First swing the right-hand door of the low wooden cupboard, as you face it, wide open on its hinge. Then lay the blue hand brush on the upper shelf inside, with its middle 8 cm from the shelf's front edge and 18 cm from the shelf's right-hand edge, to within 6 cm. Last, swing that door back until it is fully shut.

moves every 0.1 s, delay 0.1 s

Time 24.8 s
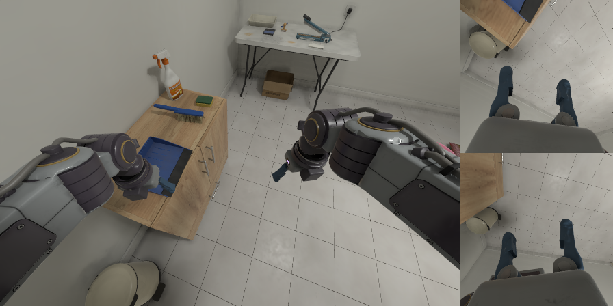C557 R541594292500600500599500512072e557526229 L450599285500600500599500512072e445527221

hold
B501499501
B505496503
B510491507
B515487511
B521483515
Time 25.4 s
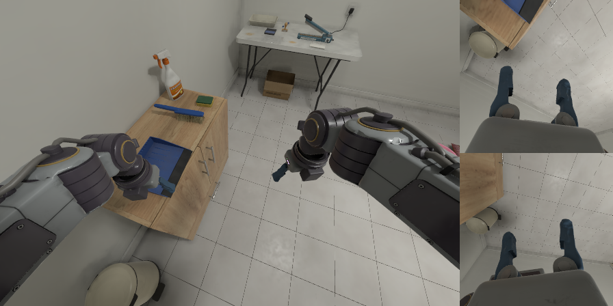C557 R541594292500600500599500512072e557526229 L450599285500600500599500512072e445527221

B526479518
B530475521
B534471524
B539468528
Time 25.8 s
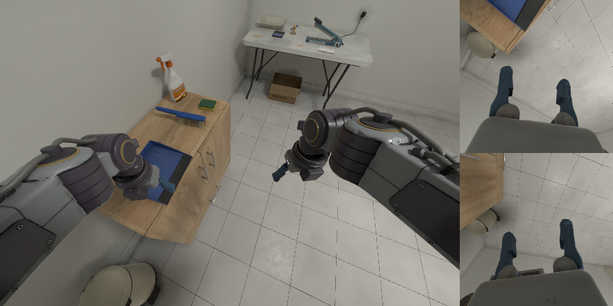C557 R541594292500600500599500512072e557526229 L450599285500600500599500512072e445527221

B543465530
B546462533
B549460535
B552458537
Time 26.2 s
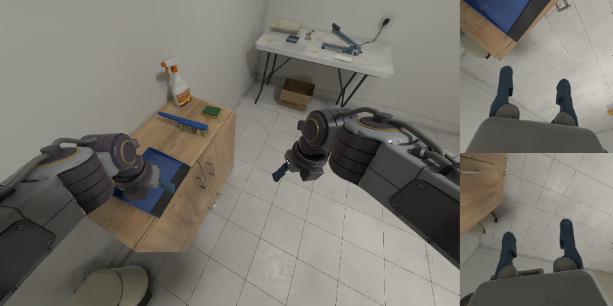C557 R541594292500600500599500512072e557526229 L450599285500600500599500512072e445527221

B554456538
B556455539
B557454540
B559453541
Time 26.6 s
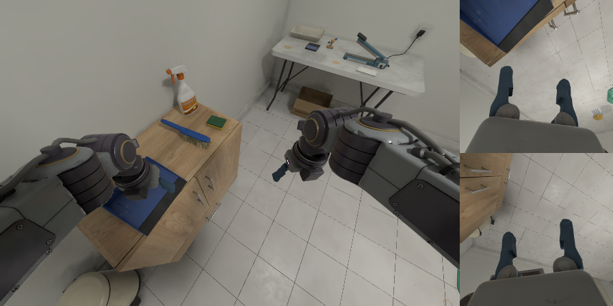C557 R541594292500600500599500512072e558526233 L450599285500600500599500512072e447527223

B559452541
B559452541
B558453541
B557454540
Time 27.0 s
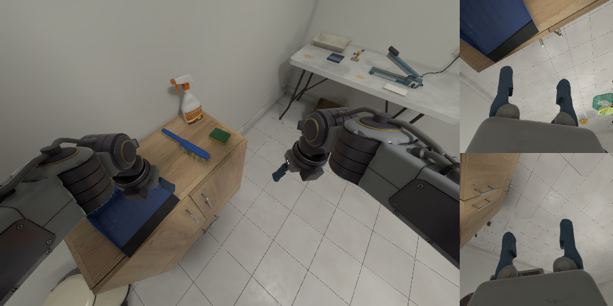C557 R541594292500600500599500512072e557526229 L450599285500600500599500512072e445527221

B556456539
B554457538
B551459536
B548461534
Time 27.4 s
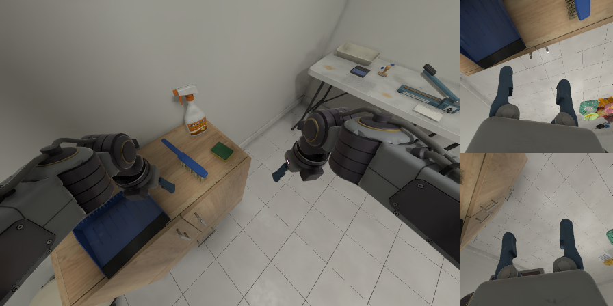C557 R541594292500600500599500512072e558526232 L450599285500600500599500512072e447527223

B545463532
B541466529
B537469526
B533472523
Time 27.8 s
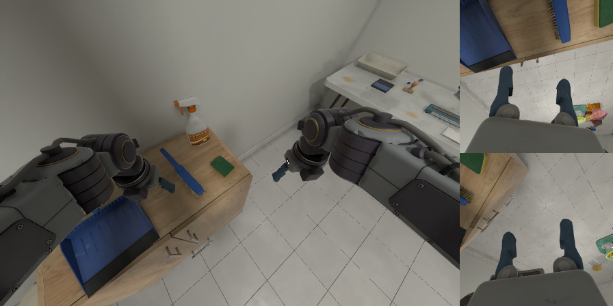C557 R541594292500600500599500512072e557526229 L450599285500600500599500512072e445527220

B528476520
B524480517
B519485514
B514489510
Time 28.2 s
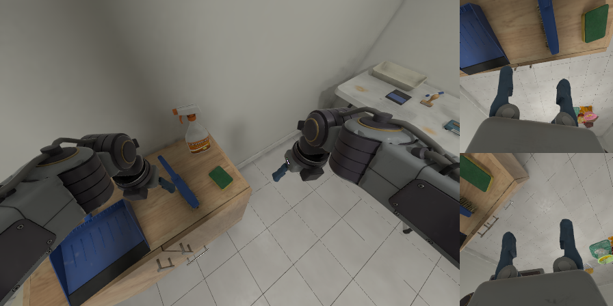C557 R541594292500600500599500512072e557526230 L450599285500600500599500512072e446527221

B508493506
hold
hold
hold
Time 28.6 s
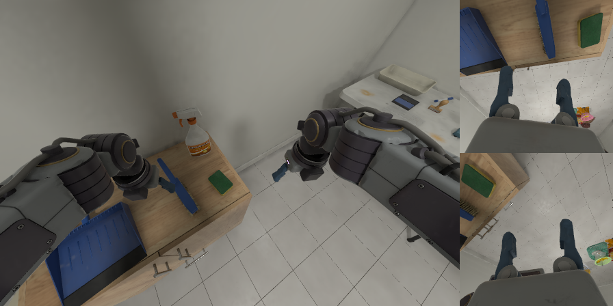C557 R541594292500600500599500512072e557526229 L450599285500600500599500512072e445527221

hold
hold
hold
hold
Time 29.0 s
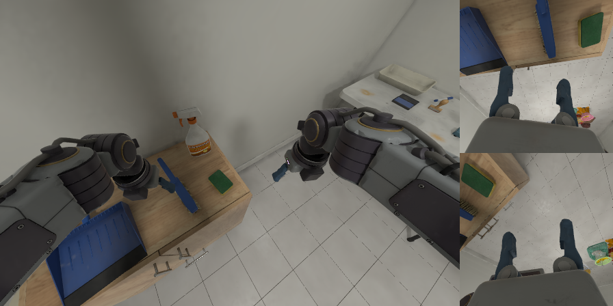C557 R541594292500600500599500512072e557526229 L450599285500600500599500512072e445527221

L496507505503497494482
L493514510506495488500
L489520514509493483500
L487522515510492481500
L487523515510491480500
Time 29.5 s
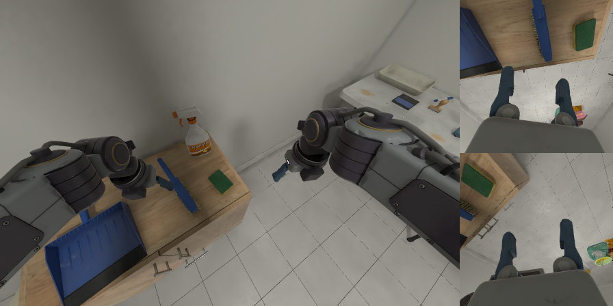C557 R541594292500600500599500512072e557526229 L449602287510599505598490515065e439528222

L487522515511491479500
L487522515511491480500
L487522516511491480500
L487522516511492480500
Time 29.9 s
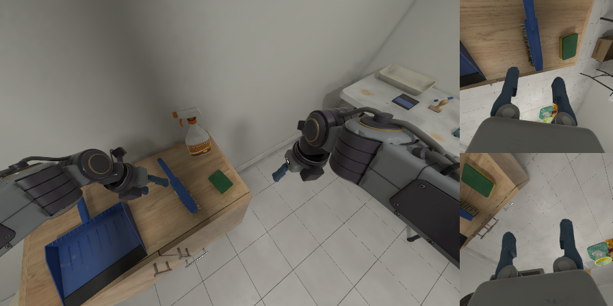C557 R541594292500600500599500512072e557526229 L445609292530594517592467522054e424533223

L487522516510492480500
L486521516511492479500
L486521516511491479500
L486521516511491479500
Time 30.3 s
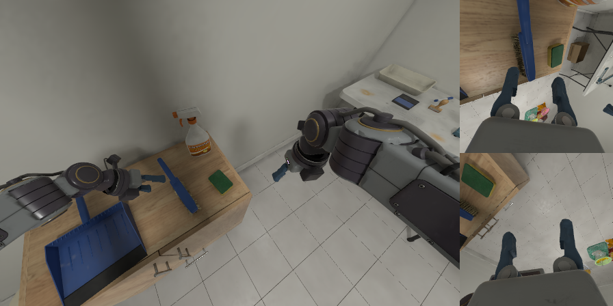C557 R541594292500600500599500512072e557526229 L440617298550581532578442525054e408544225

L486521516511491480500
L486521516510491480500
L486521516510491480500
L485520516511491480500
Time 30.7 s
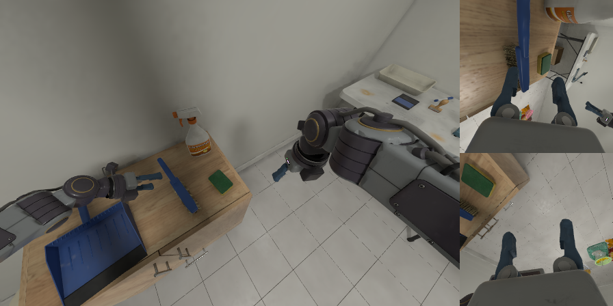C557 R541594292500600500599500512072e557526229 L437623303561566543563426525054e400554225

L484520516511491480500
L484520516511491480500
L484519514510491481500
L488514510508493486500
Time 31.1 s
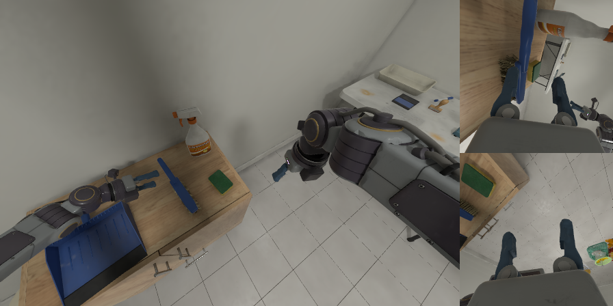C557 R541594292500600500599500512072e557526229 L432629308569547555543412521054e393568227

L492508505
hold
hold
hold
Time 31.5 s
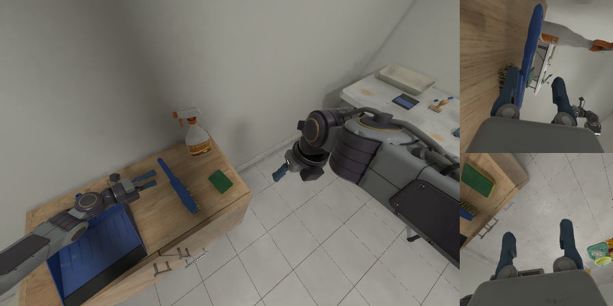C557 R541594292500600500599500512072e557526229 L429633310571534562531406517054e390577227

hold
L507508504
L515516509
L522521514
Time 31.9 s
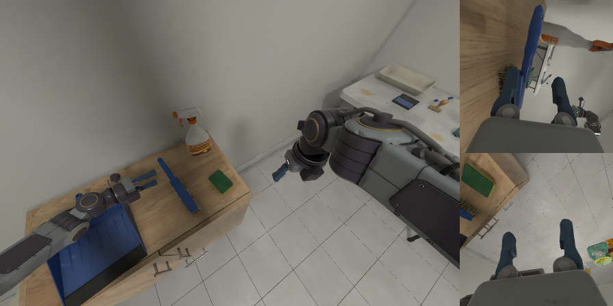C557 R541594292500600500599500512072e557526229 L430634311571534562530406517054e391577228

L525522517
L523518518
L521514517
L518510515
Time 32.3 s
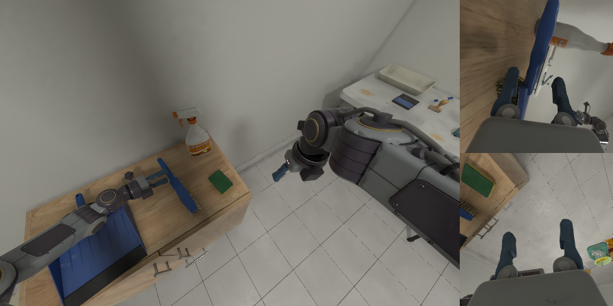C557 R541594292500600500599500512072e557526229 L438641317571534562530406517054e396583236

L515508512
L510505508500500500500
hold
hold
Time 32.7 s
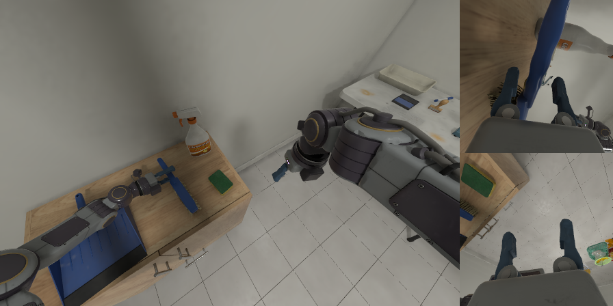C557 R541594292500600500599500512072e557526229 L442643320571534562530406517054e398585240

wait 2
L500500500500500500460
L500500500500500500460
L500500500500500500460
L500500500500500500460
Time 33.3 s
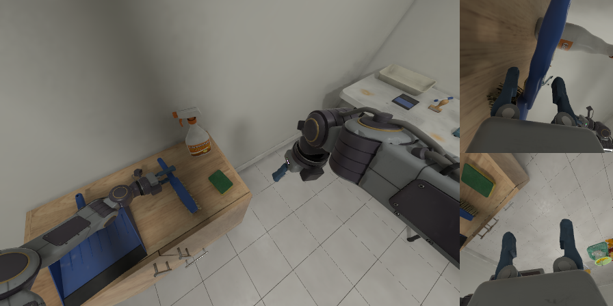C557 R541594292500600500599500512072e557526229 L443643320571534562530406517049e398585240

L500500500500500500460
L500500500500500500464
hold
hold
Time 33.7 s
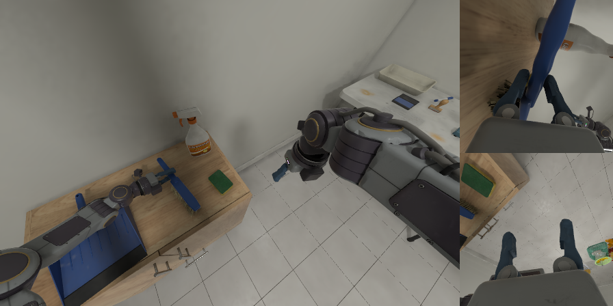C557 R541594292500600500599500512072e557526229 L443643320571534562530406517021e398585240

hold
hold
hold
hold
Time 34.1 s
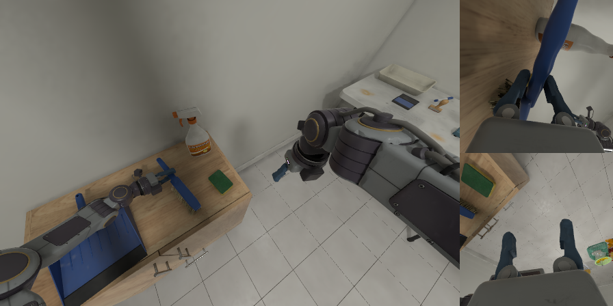C557 R541594292500600500599500512072e557526229 L443643320571534562530406517021e398585240

L500492500
L499483500500500499500
L500472501502500496500
L500464501504500491500
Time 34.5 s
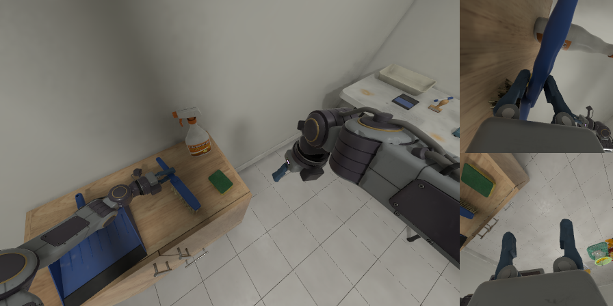C557 R541594292500600500599500512072e557526229 L442640320571534562530406517020e398583239

L501459501508500486500
L501457500510500482500
L501458500512499480500
L500460500512499480500
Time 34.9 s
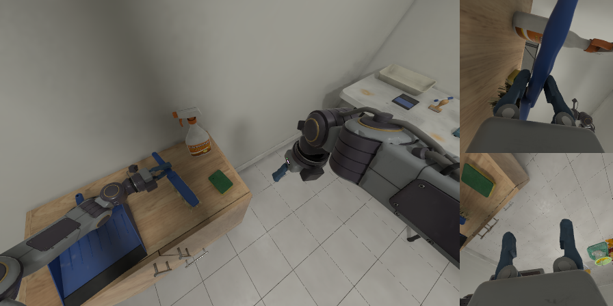C557 R541594292500600500599500512072e557526229 L443627320574518564516402509020e395583236

L499471500509499485500
hold
L499494500502500496500
L500498500
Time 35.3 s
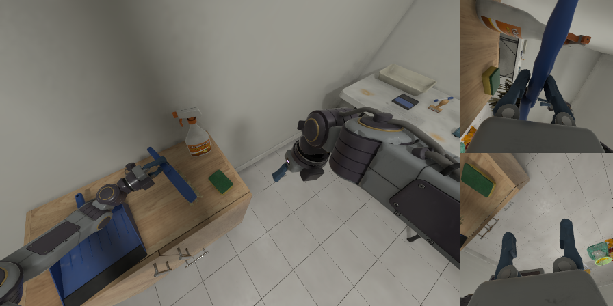C557 R541594292500600500599500512072e557526229 L443619320575501566501400500020e394586235

hold
hold
B496499500
B486496500
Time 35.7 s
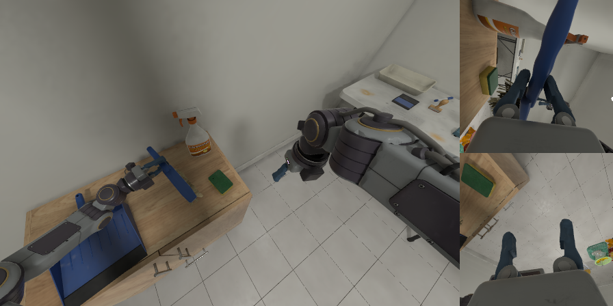C557 R541594292500600500599500512072e557526229 L443618320575500566500400500020e394586235

L500500499499500499500 B471491500
B457486500
B448483500
B445482499
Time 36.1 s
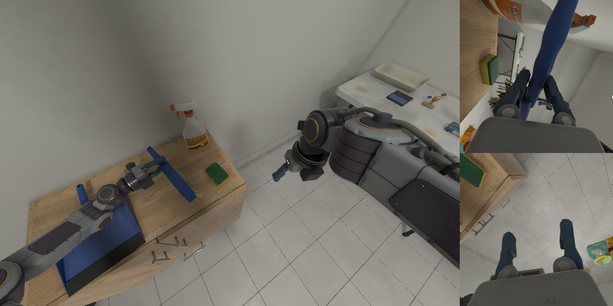C557 R541594292500600500599500512072e555526232 L443618320575500566500400500020e393587237

L500500500 B446482499
B453484500
B464488500
B479493500
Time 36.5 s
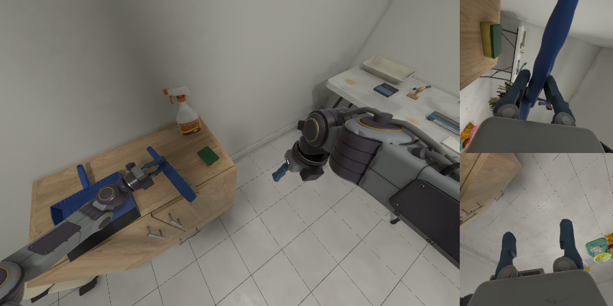C557 R541594292500600500599500512072e556525229 L443619320575500566500400500020e394586235

hold
hold
hold
hold
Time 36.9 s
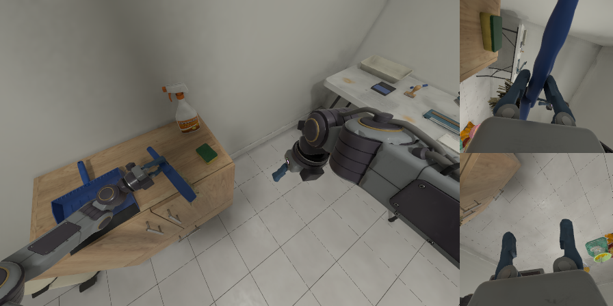C557 R541594292500600500599500512072e557526229 L443618320575500566500400500020e394587234

hold
hold
hold
hold
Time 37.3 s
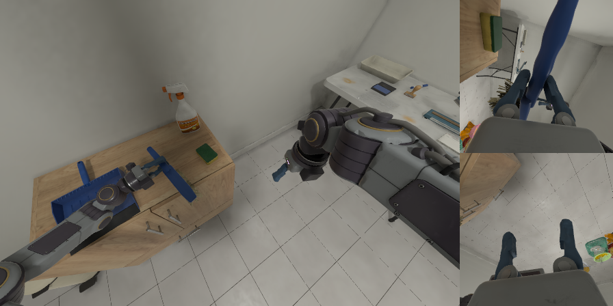C557 R541594292500600500599500512072e557526229 L443619320575500566500400500020e394587235

R500502500
R500505500e500505500 L500499500e499501498
R500509500e500509500 Le498503497
R500512500e500513500 Le498504496
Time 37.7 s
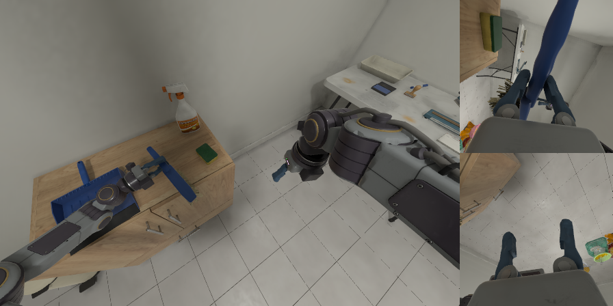C557 R541594292500600500599500512072e557526229 L443618320575500566500400500020e394586234

R500515500e500516500 Le497506495
R500518500e500519500 Le497507494
R500521500e500522500 Le497509493
R500524500e500524500 L500499500e497510493
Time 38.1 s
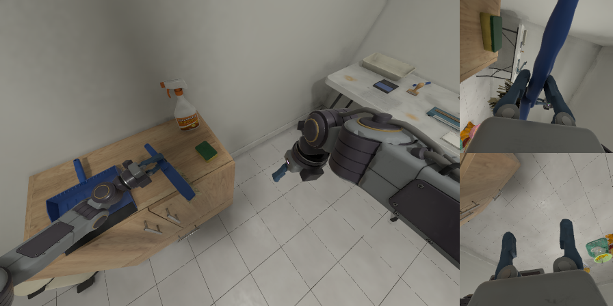C557 R541594292500600500599500512072e557525229 L443613320575500566500400500020e393583233

R500526500e500526500 Le497511492
R500527500e500527500 Le497513492
R500528500e500528500 Le498514492
R500529500e500528500 Le498514492
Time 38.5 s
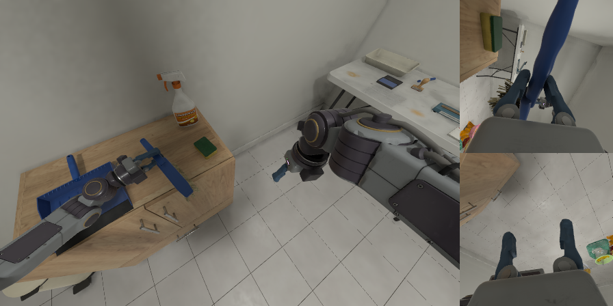C557 R541594292500600500599500512072e557524229 L443605320575500566500400500020e392578231

R500529500e500528500 Le498514492
R500529500e500528500 Le499515492
R500528500e500528500 Le499516493
R500527500e500528500 Le499516493
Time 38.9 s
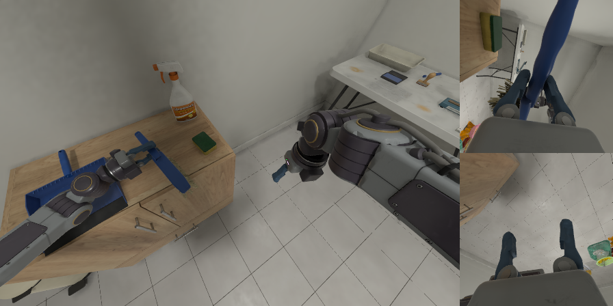C557 R541594292500600500599500512072e557526229 L443595320575500566500400500020e392574228

R500525500e500528499 Le500516493
R500522500e499525499 Le500515494
R500520500e499522499 Le500513495
R500517501e499517500 L500500500e500511496
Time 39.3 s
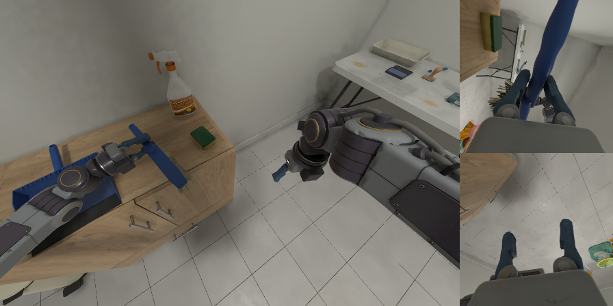C557 R541594292500600500599500512072e557526229 L443586320575500566500400500020e392570226

R499514501e500513501 Le500509497
R500510501e500510501
R500506500
R500503500
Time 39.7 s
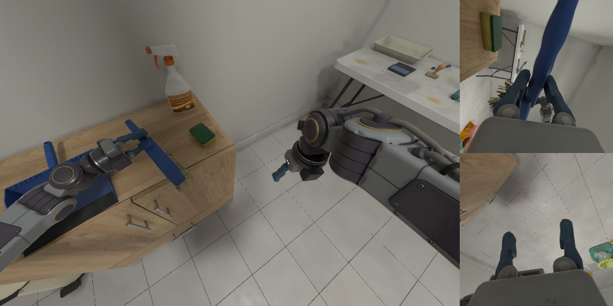C557 R541594292500600500599500512072e557525229 L443583320575500566500400500020e392569225

hold
hold
R488508498504498502468
R476515495509495505500e513500497
R463523492514492508500e519500497
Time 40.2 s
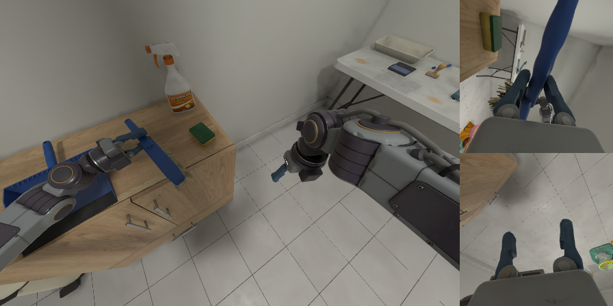C557 R539595292499600502599501513072e557526229 L443582320575500566500400500020e391569225

R456527490517491510500e519500499
R452530489518490511500
R450531488519490512500e507502505
R449531488519489512500e507506514
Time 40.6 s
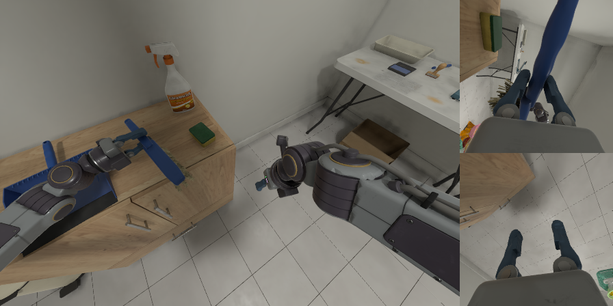C557 R526604290489598519597507523044e561526228 L443582320575500566500400500020e391569225

R448531487519489512500e507510524
R448530487519489512500e499512529
R448530488520489512500e485511528
R448530488520489512500
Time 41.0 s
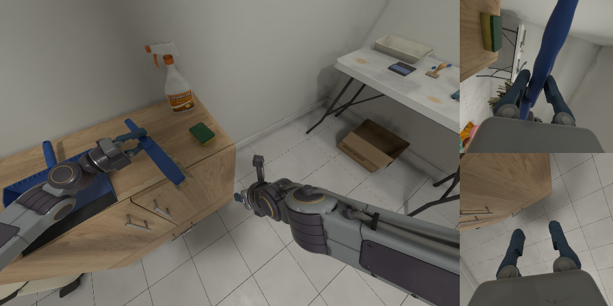C557 R507615286473588538592512538040e561529236 L443582320575500566500400500020e391569225

R448530487520489512500
R448530486519489512500
R448530486519489512500
R448531486519489512500e441530520
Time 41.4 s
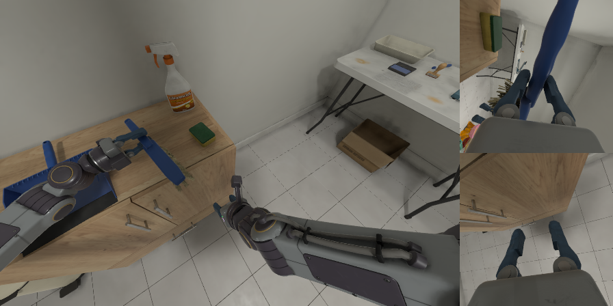C557 R493623283460576551586513549040e551531242 L443582320575500566500400500020e392569225

R448531486519489512500e446541528
R448531486520489512500e453553535
R448530485520489512500e459562537
R448530484520488513500e464569534
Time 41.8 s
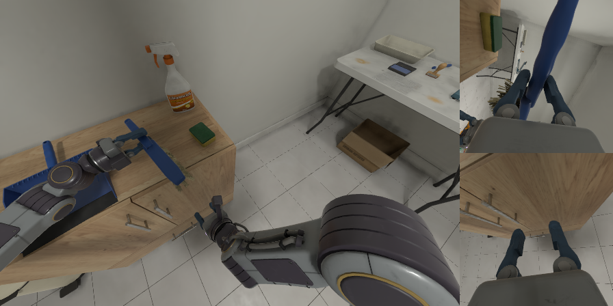C557 R476633279445559559578511561040e533543250 L443582320575500566500400500020e392569225

R448530483519488512500e468570526
R449530483519489512500e474568519 L500500500
R451530484519490511500e483567516
R457527486517491510500e491565514
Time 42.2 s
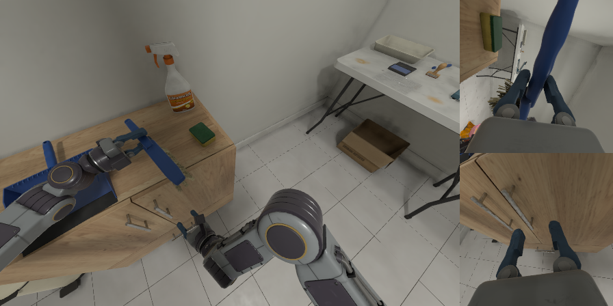C557 R457644274430536561567506574040e522569261 L443582320575500566500400500020e392569225

R465522490515493509500e499566512
R478513495511495506500e500548507
R489505498e501529502
hold
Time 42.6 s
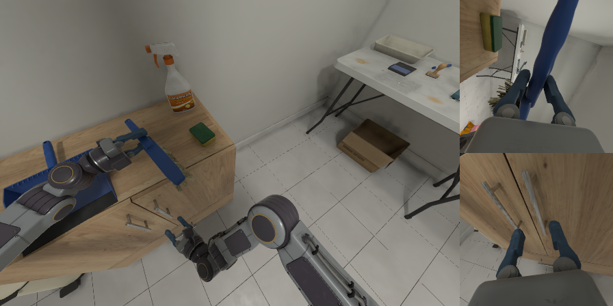C557 R448649271424523561563501578040e522585264 L443582320575500566500400500020e392569225

hold
hold
hold
hold
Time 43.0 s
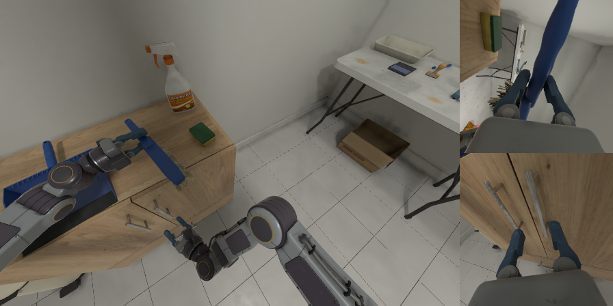C557 R448649271423521561562500579040e522588264 L443582320575500566500400500020e392569225

hold
hold
R500500501
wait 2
R491503509e503509502
R482505517e507521505
R474507524e510531505
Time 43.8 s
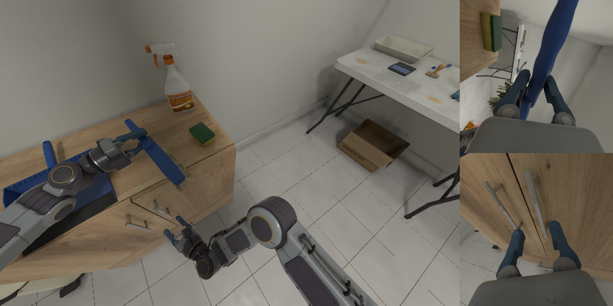C557 R447650272423521561562500579040e522588264 L443582320575500566500400500020e391569225

R472508527e510535503
R474507525e507534500
R477507521e504530497
R480505517e501524495
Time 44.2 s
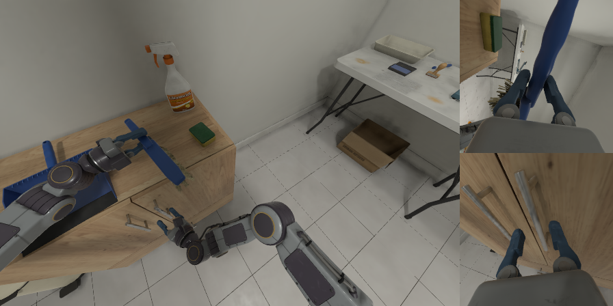C557 R437652281423521561562500578040e525600265 L443582320575500566500400500020e392569225

R484505514e498518494
R489503509e498512496
hold
hold
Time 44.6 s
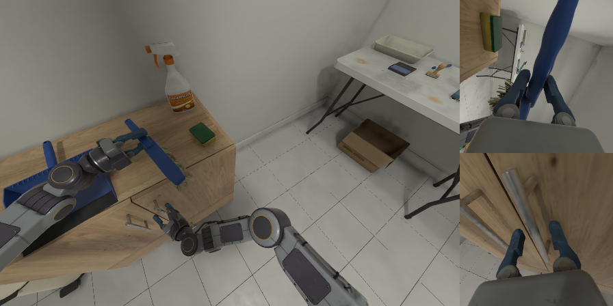C557 R433654285423521561562500578040e525605263 L443582320575500566500400500020e392569225

hold
hold
R500500500500500501460
hold
R500500500
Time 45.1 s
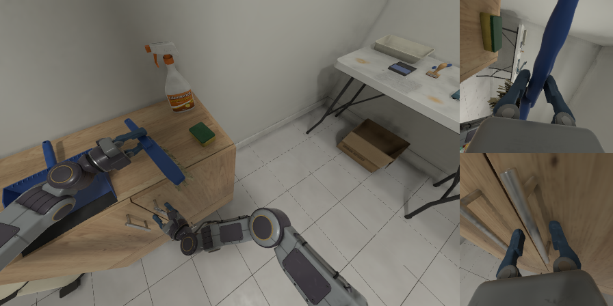C557 R433653285423521561562500579039e525605263 L443582320575500566500400500020e392569225

hold
hold
hold
hold
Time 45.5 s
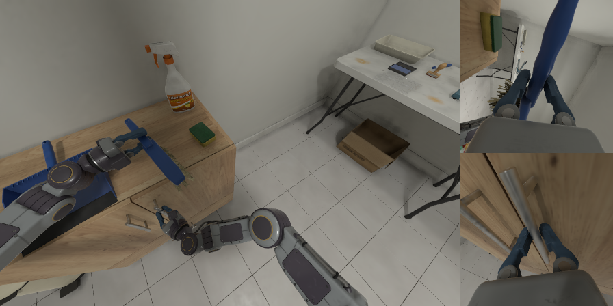C557 R433653285423521561562500578007e524605263 L443582320575500566500400500020e392569225

hold
hold
hold
R503500493500496500500e506499503
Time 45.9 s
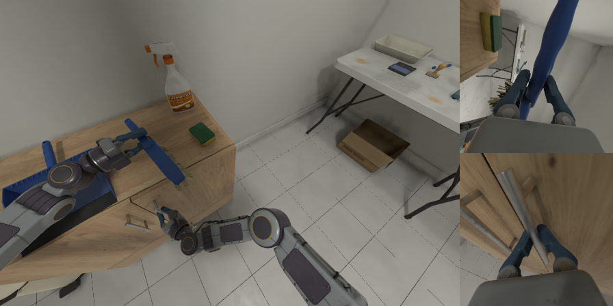C557 R433653285423521561562500579002e524605263 L443582320575500566500400500020e391569225

R509500485500491500500e513499508
R516500476500485500500e522498512
R522500470500481500500e525495514
R526500466500478500500e525490514
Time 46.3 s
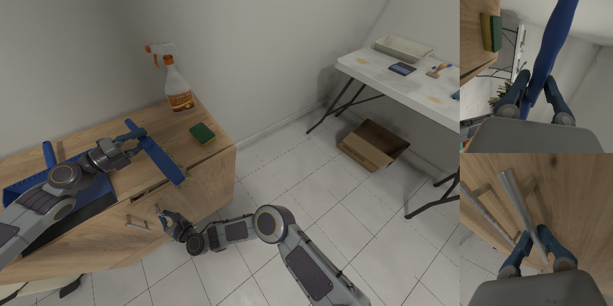C557 R436654281417521553554500584002e528605265 L443582320575500566500400500020e392569225

R530500465500477500500
R536500463499476500500
R543500461499476500500
R549500460499477500500
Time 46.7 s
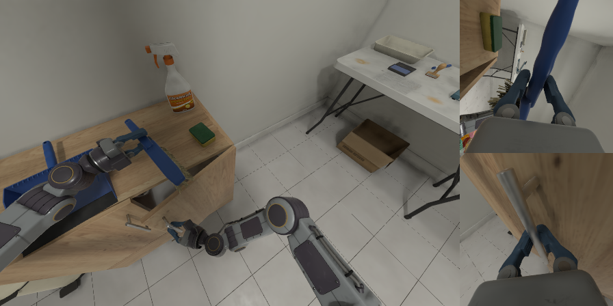C557 R446654269407521530531500595001e535602269 L443583320575500566500400500020e391569225

R554500461500478500500
R558500465500480500500
R560500469500482500500
R562500473500486500500e538494507
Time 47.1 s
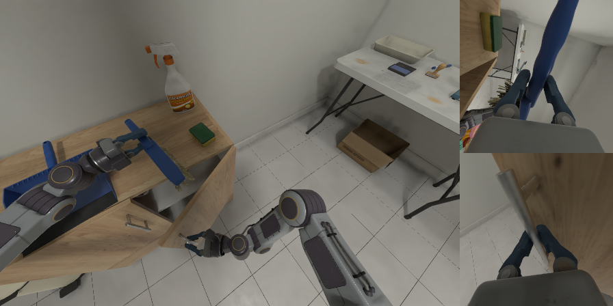C557 R466654255402521505505500600001e546596273 L443583320575500566500400500020e392569225

R563500478500489500500e539496505 L502500499
R565500482500492501500 L512503494
R566500487500493501500 L525507488499499500500
R567500491500494500500e552492498 L538511481499498499500
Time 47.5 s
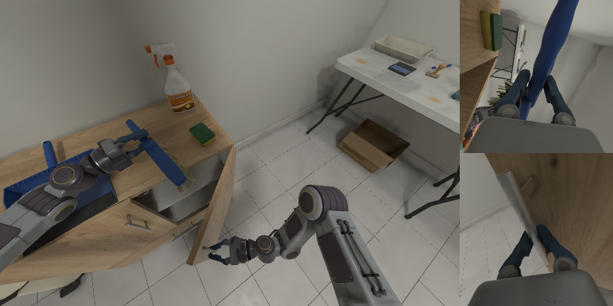C557 R484654249402521495495500600000e556595275 L444583319575500566500400500020e392569225

R567500495500494500500e553489495 L548513475500497499500
R567500500500494500500 L554515472
R567500504500493500500 L558516469499498500500
R567500508500494500500 L559516468499498500500
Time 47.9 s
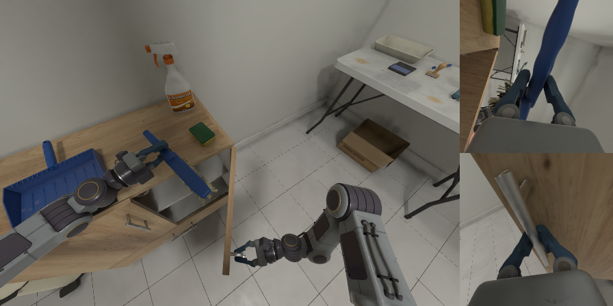C557 R506653247403521488488500599000e572592273 L459587312573499569500400500020e391567224

R566500512500494500500e545482484 L560517468499497500500
R566500516500494500500e544486481 L558519468499497500500
R566501520500494500500 L555524469499495500500
R564501524500493500500e539494478 L541534474500490499500
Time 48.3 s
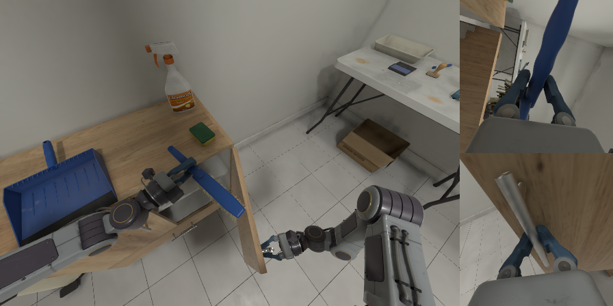C557 R529653251404521481480500598000e588585267 L480594300569500572500400500020e397566232

R562501528500493500500e541499474 L523546480500484499500
R559501532500494500500e542507471 L503555487500480499500
R557501536500494500500 L489559492499477499500
R553501538500494500500 L481561496499475499500e519601516
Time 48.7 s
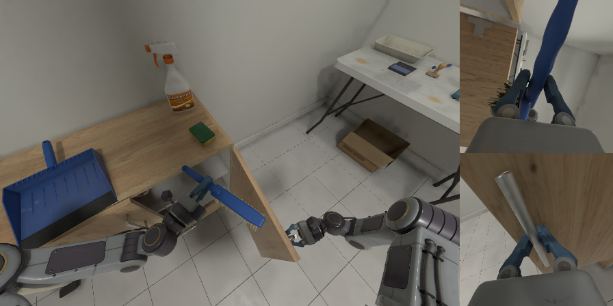C557 R547653259406520474474500596000e598585261 L485607294557500582500400499020e401576242

R549501539500494500500 L477562498499474499500e520609498
R543502538501496499500 L475562498499474499500e520613476
R537501534501498499500 L474561497500474500500e522607458
R525501524 L473559497500474500500e524596446
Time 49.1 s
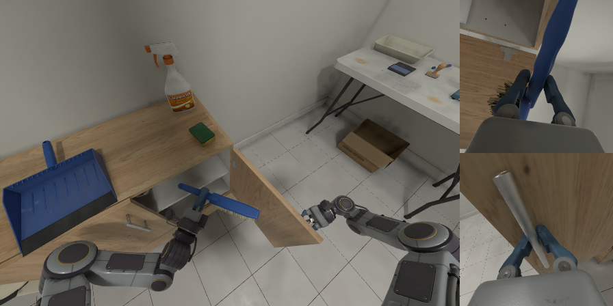C557 R562654270408520467466500594000e608595250 L479626294534501594499400501020e407608244

L473556499500474500500e528581442
R507499505 L473550501500474500500e532564447
L472544505500474500500e536549455
L472537508501474500500e539538464
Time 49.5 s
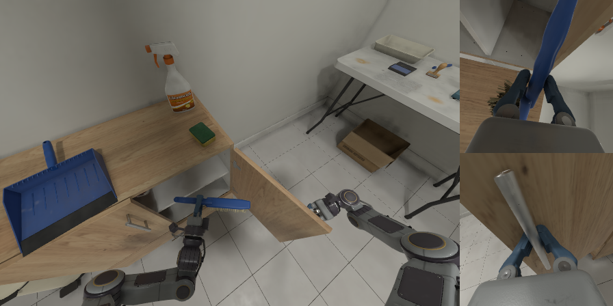C557 R566654275408520467466500594000e611600246 L472643294506501600499400501020e415636228

L473533511500475500500e541530471
L474530512500475500500e543524478
L476527512500477500500e542518485
L483519508500483500500e532511491
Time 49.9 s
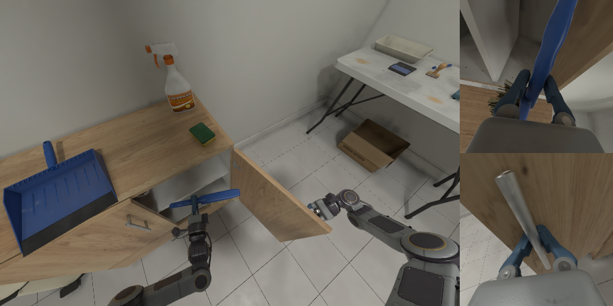C557 R566654275408520467466500594000e611600245 L462655298475501597500400501020e431648216

hold
hold
hold
hold
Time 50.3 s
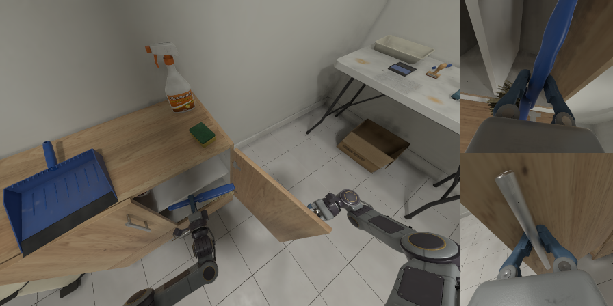C557 R566654275408520467466500594000e611600245 L460658299467501594500400501020e436650215

hold
L500500500
L499500502
L494502509499499499500e502500501
L488503519497497498500e505500502
L481506529495495498500e508499506
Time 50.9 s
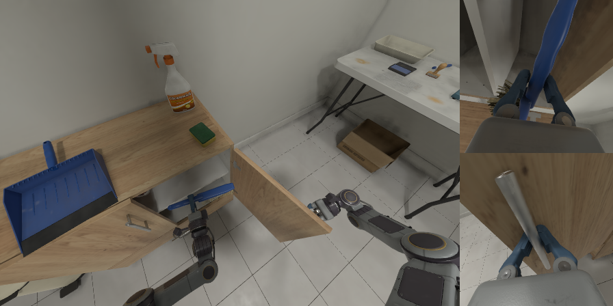C557 R566654275408520467466500594000e611600245 L459658301466501594500400501020e436650215

L476508537494494498500e508497514
L471510543492493497500
L468510547491492497500
L468510547491492497500
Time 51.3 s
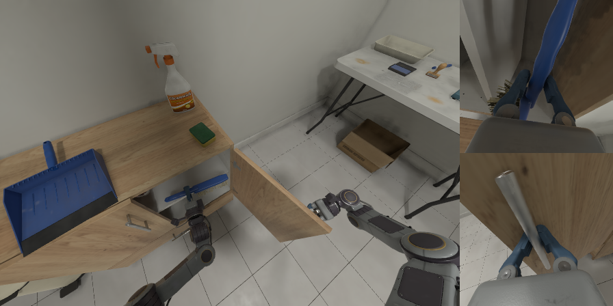C557 R566654275408521467466499594000e611600245 L451661313460508591498400508021e439648221

L470510545491493497500
L475511538493495497500
L479512532
L485512523
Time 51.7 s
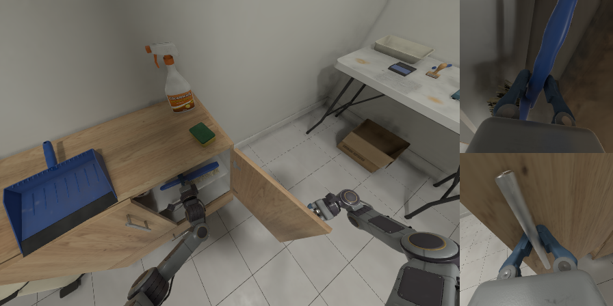C557 R566654275408521467466500594000e611600245 L442664326453516587496401516021e441645229

L490513515
L496513508500500499500
L499512504
L500509501
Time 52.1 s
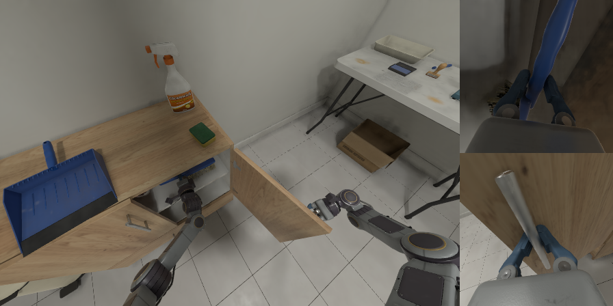C557 R566654275408520467466500594000e611600245 L438669332452518586495402517020e444642234

hold
hold
hold
hold
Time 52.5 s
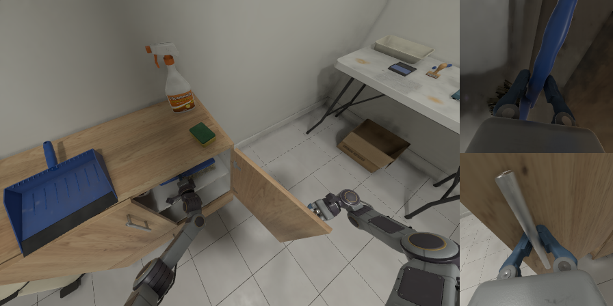C557 R567654275408520467466500594000e611600245 L438670332452517586494402517020e444642234

L502501499
L502499499
hold
L501499500
hold
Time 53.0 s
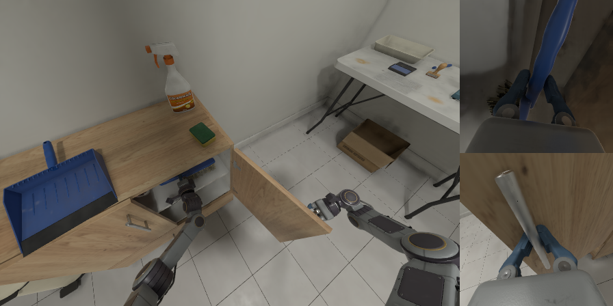C557 R566654275408520467466500594000e611600245 L438669332452518586495402518020e444642234

hold
hold
L501500500500500500534
hold
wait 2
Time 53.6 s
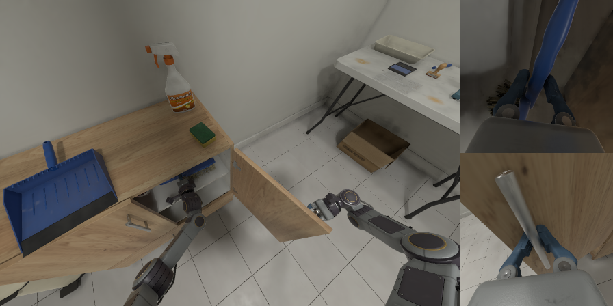C557 R566654275408520467466500594000e611600245 L438669332452518586495402518030e444642234

hold
hold
hold
hold
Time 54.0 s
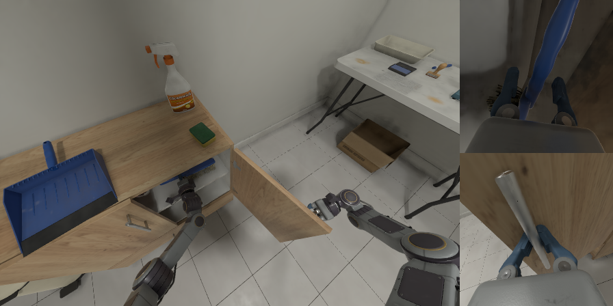C557 R566654275408520467466500594000e611600245 L438669332452518586495402518055e444642234

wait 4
L501500498
L504499493
L509498485
L514497476
L518495468
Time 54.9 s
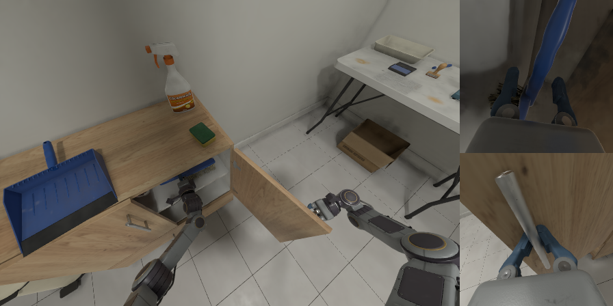C557 R567654275408520467466500594000e611600245 L439669331452518586495402518055e443642233

L523494459
L528493452
L530492447e505514471
L531492446e514516465
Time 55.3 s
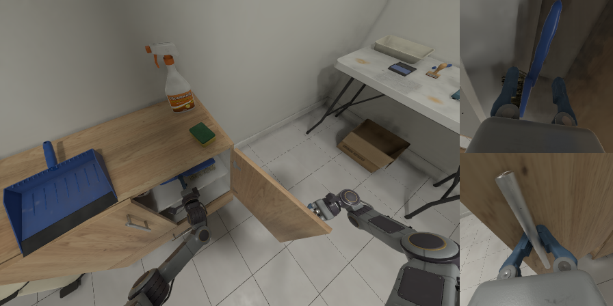C557 R567654275408520467466500594000e611600245 L447667317453518586495402518055e441647224

L528493451e520516462
L523494458e522513464
L514495472e517508474
hold
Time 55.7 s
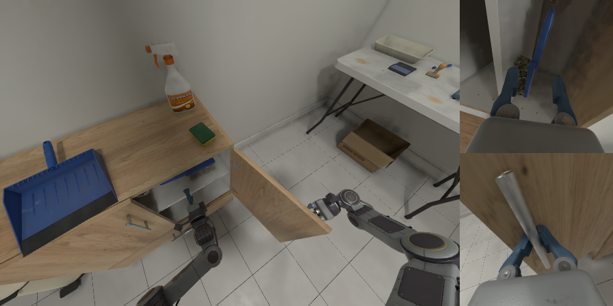C557 R567654275408520467466500594000e611600245 L455665303453519586495402518055e445651215

hold
hold
hold
hold
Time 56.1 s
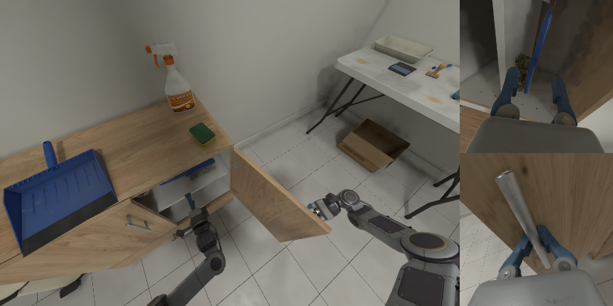C557 R567654275408520467466500594000e611600245 L456664300452518586495402518055e448652211

L502501487500503500500e496503484
R499501498 L502501474500506500500e491506466
R491501490 L503501459500510500500e484506448
R480501480500502500500 L501500449500512500500e478502438
R468500470500503500500e486467524 L495499444501512500500e467496437
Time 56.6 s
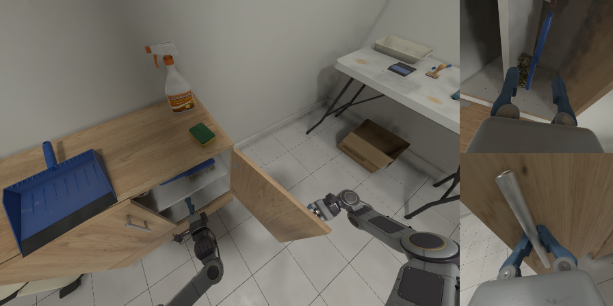C557 R566654274408521467466500594000e611600246 L457664293457518588496402518055e445653203

R461499465499505500500e480459528 L487499442501512500500e457489442
R455498463500506500500 L475499446501509500500
R452499463500507499500 L465499450501506500500
R447500465500507498500 L457500455
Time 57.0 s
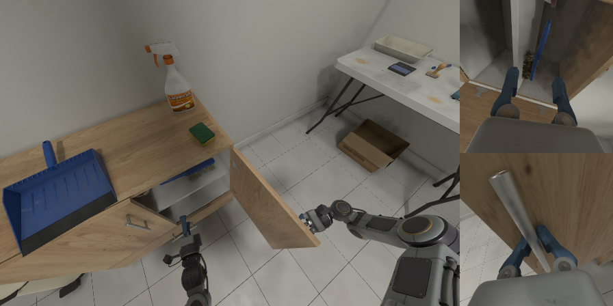C557 R554654265406519471470500595000e605589254 L453664276469518593498402518055e433651184

R444500467500507498500 L452500458
R440500470500506499500 L449500460e448461475
R438500473500506499500 L447499461e450457479
R436500477500506500500 L447499461500500501500e453454483
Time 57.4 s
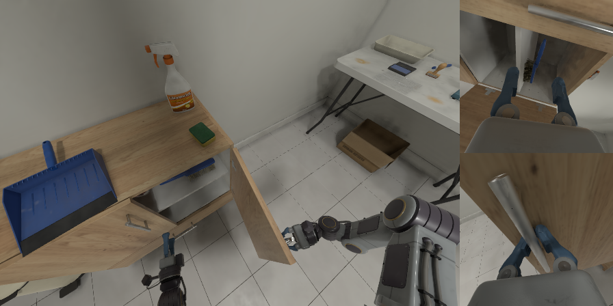C557 R536654254404520479478500598000e595584263 L439664262471518594498402518055e415641175

R434500481500506500500 L448499462e457453489
R433500485500506500500 L450499464e463455494
R432499489500506499500 L453499467e470458495
R432499494500506499500 L459499471e478464495
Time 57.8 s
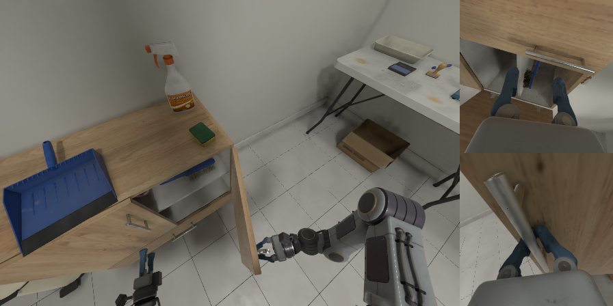C557 R516654249403520485485500599000e586589269 L423664250472518594499402518055e401626170

R432499498500507500500 L466500475e484471496
R432499503500507500500 L477500483
R432499507500507500500
R432499511500507500500
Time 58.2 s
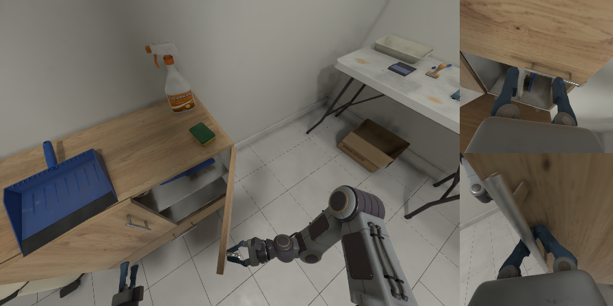C557 R494654248403521491491500600000e573596273 L411664241472518594499402518055e394616169

R433499516500507500500
R434498521500510500500
R436498526500513500500
R438498532500517500500
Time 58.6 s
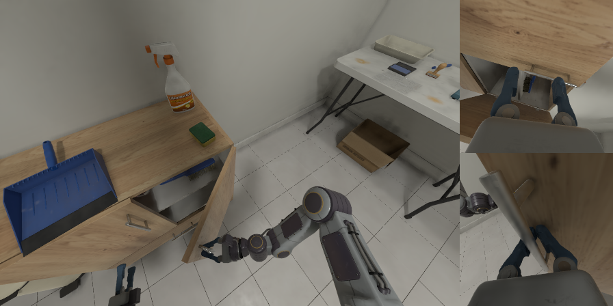C557 R473654252402521498498500600000e559600274 L410664241471518594499402518055e394615169

R440498536500519500500
R443498541500521500500
R446498543500522500500 L500500501
R453498544500523500500e469515488
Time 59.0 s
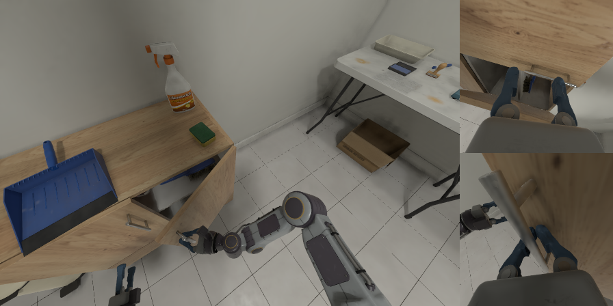C557 R453654263403520516517500599000e546603272 L410664241471518594499402518055e394616169

R460498542500524499500e472515487
R467498539500524499500e475516486
R473498536500523499500
R478499531500520500500
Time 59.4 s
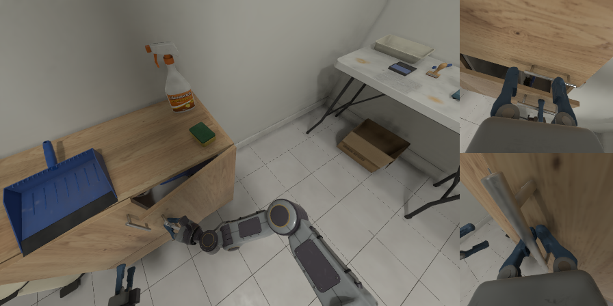C557 R438654277412521542543500590000e534609267 L410664241471518594499402518055e394615169

R484499526500516500500
R488500520499513500500
R491500516499510500500
R495500510
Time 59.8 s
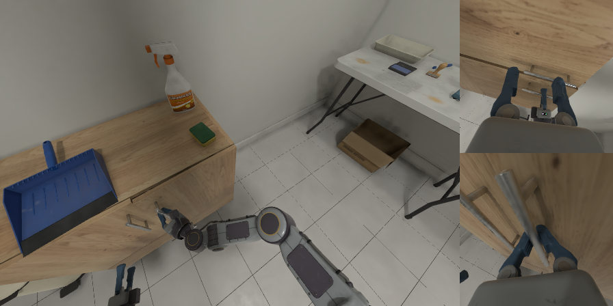C557 R432653285420520556557500582000e530612264 L410663241471518594499402518055e394615169

R498500505500504500500
hold
hold
hold
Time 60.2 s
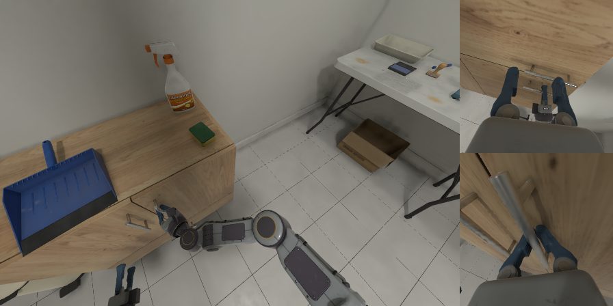C557 R431654287423521560562500579000e528613262 L410664241471518594499402518055e394615169

R500500501
R500500501500500500540
hold
hold
hold
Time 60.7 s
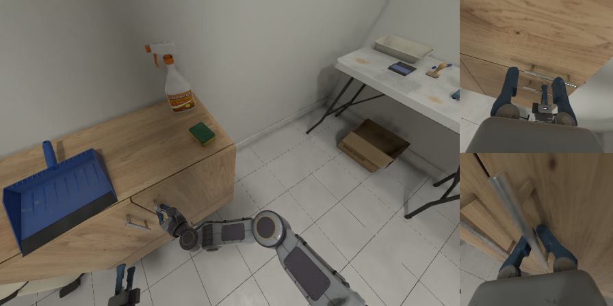C557 R431654287423521561562500579009e527613262 L410664241471518594499402518055e394615169

hold
hold
hold
hold
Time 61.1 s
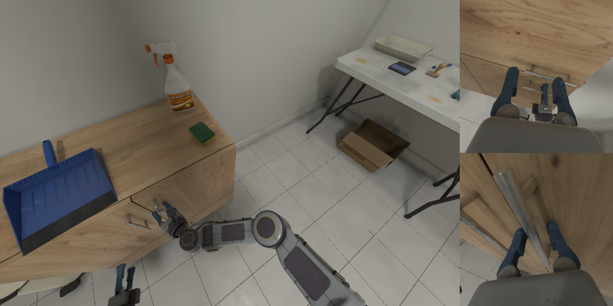C557 R431654286423521560562500579039e527613262 L410664240471518594499402518055e394615170

hold
hold
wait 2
R502498503
R508497499
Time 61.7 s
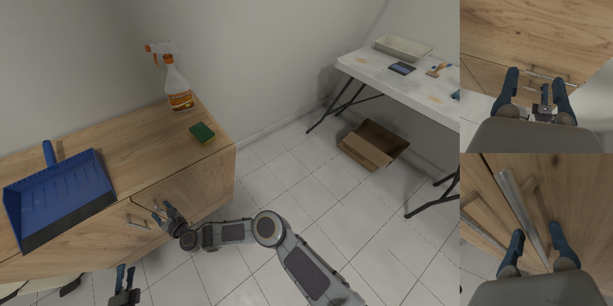C557 R431654286423521561562500579040e527612262 L410664240471518594499402518055e394615170

R515495493
R522494485
R530491480
R538488480e522485515
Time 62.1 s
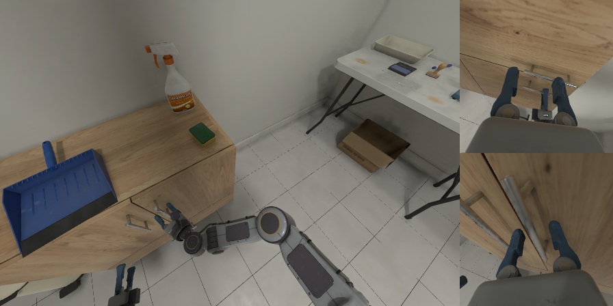C557 R436652284423521560562500579040e530611264 L410664241471518594499402518055e394615169

R544484486
R548483492
R547483496
R542484498
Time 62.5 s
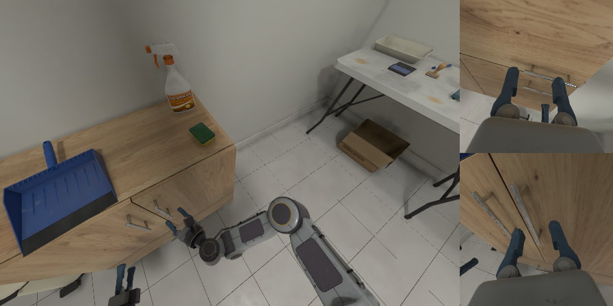C557 R452647279423521560562500579040e539603271 L410664241471518594499402518055e394615169

R531487500
R519492501
hold
hold
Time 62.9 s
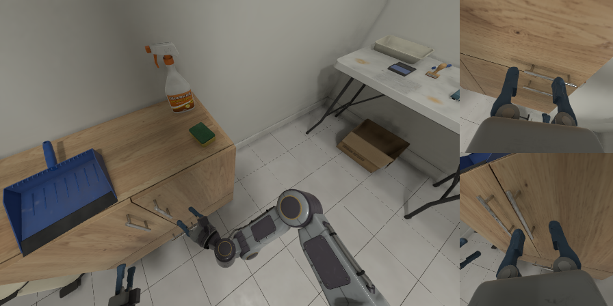C557 R460644278423521560562500579040e543598272 L410664241471518594499402518055e394615169

hold
hold
hold
hold
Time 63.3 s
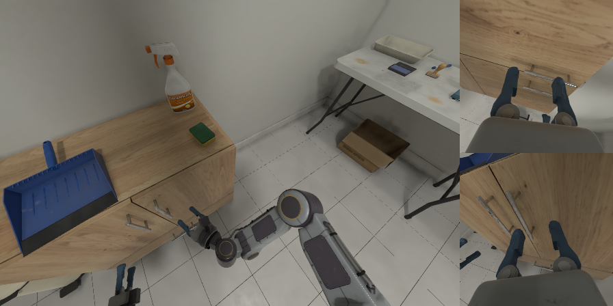C557 R460644278423521561562500579040e543597272 L410664241471518594499402518055e394615169

hold
hold
hold
hold
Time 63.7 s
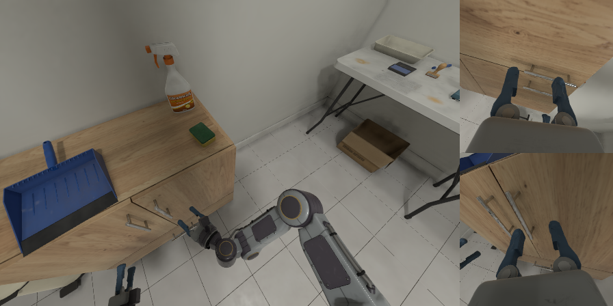C557 R460644278423521561562500579040e543597272 L410664241471518594499402518055e394615169

done
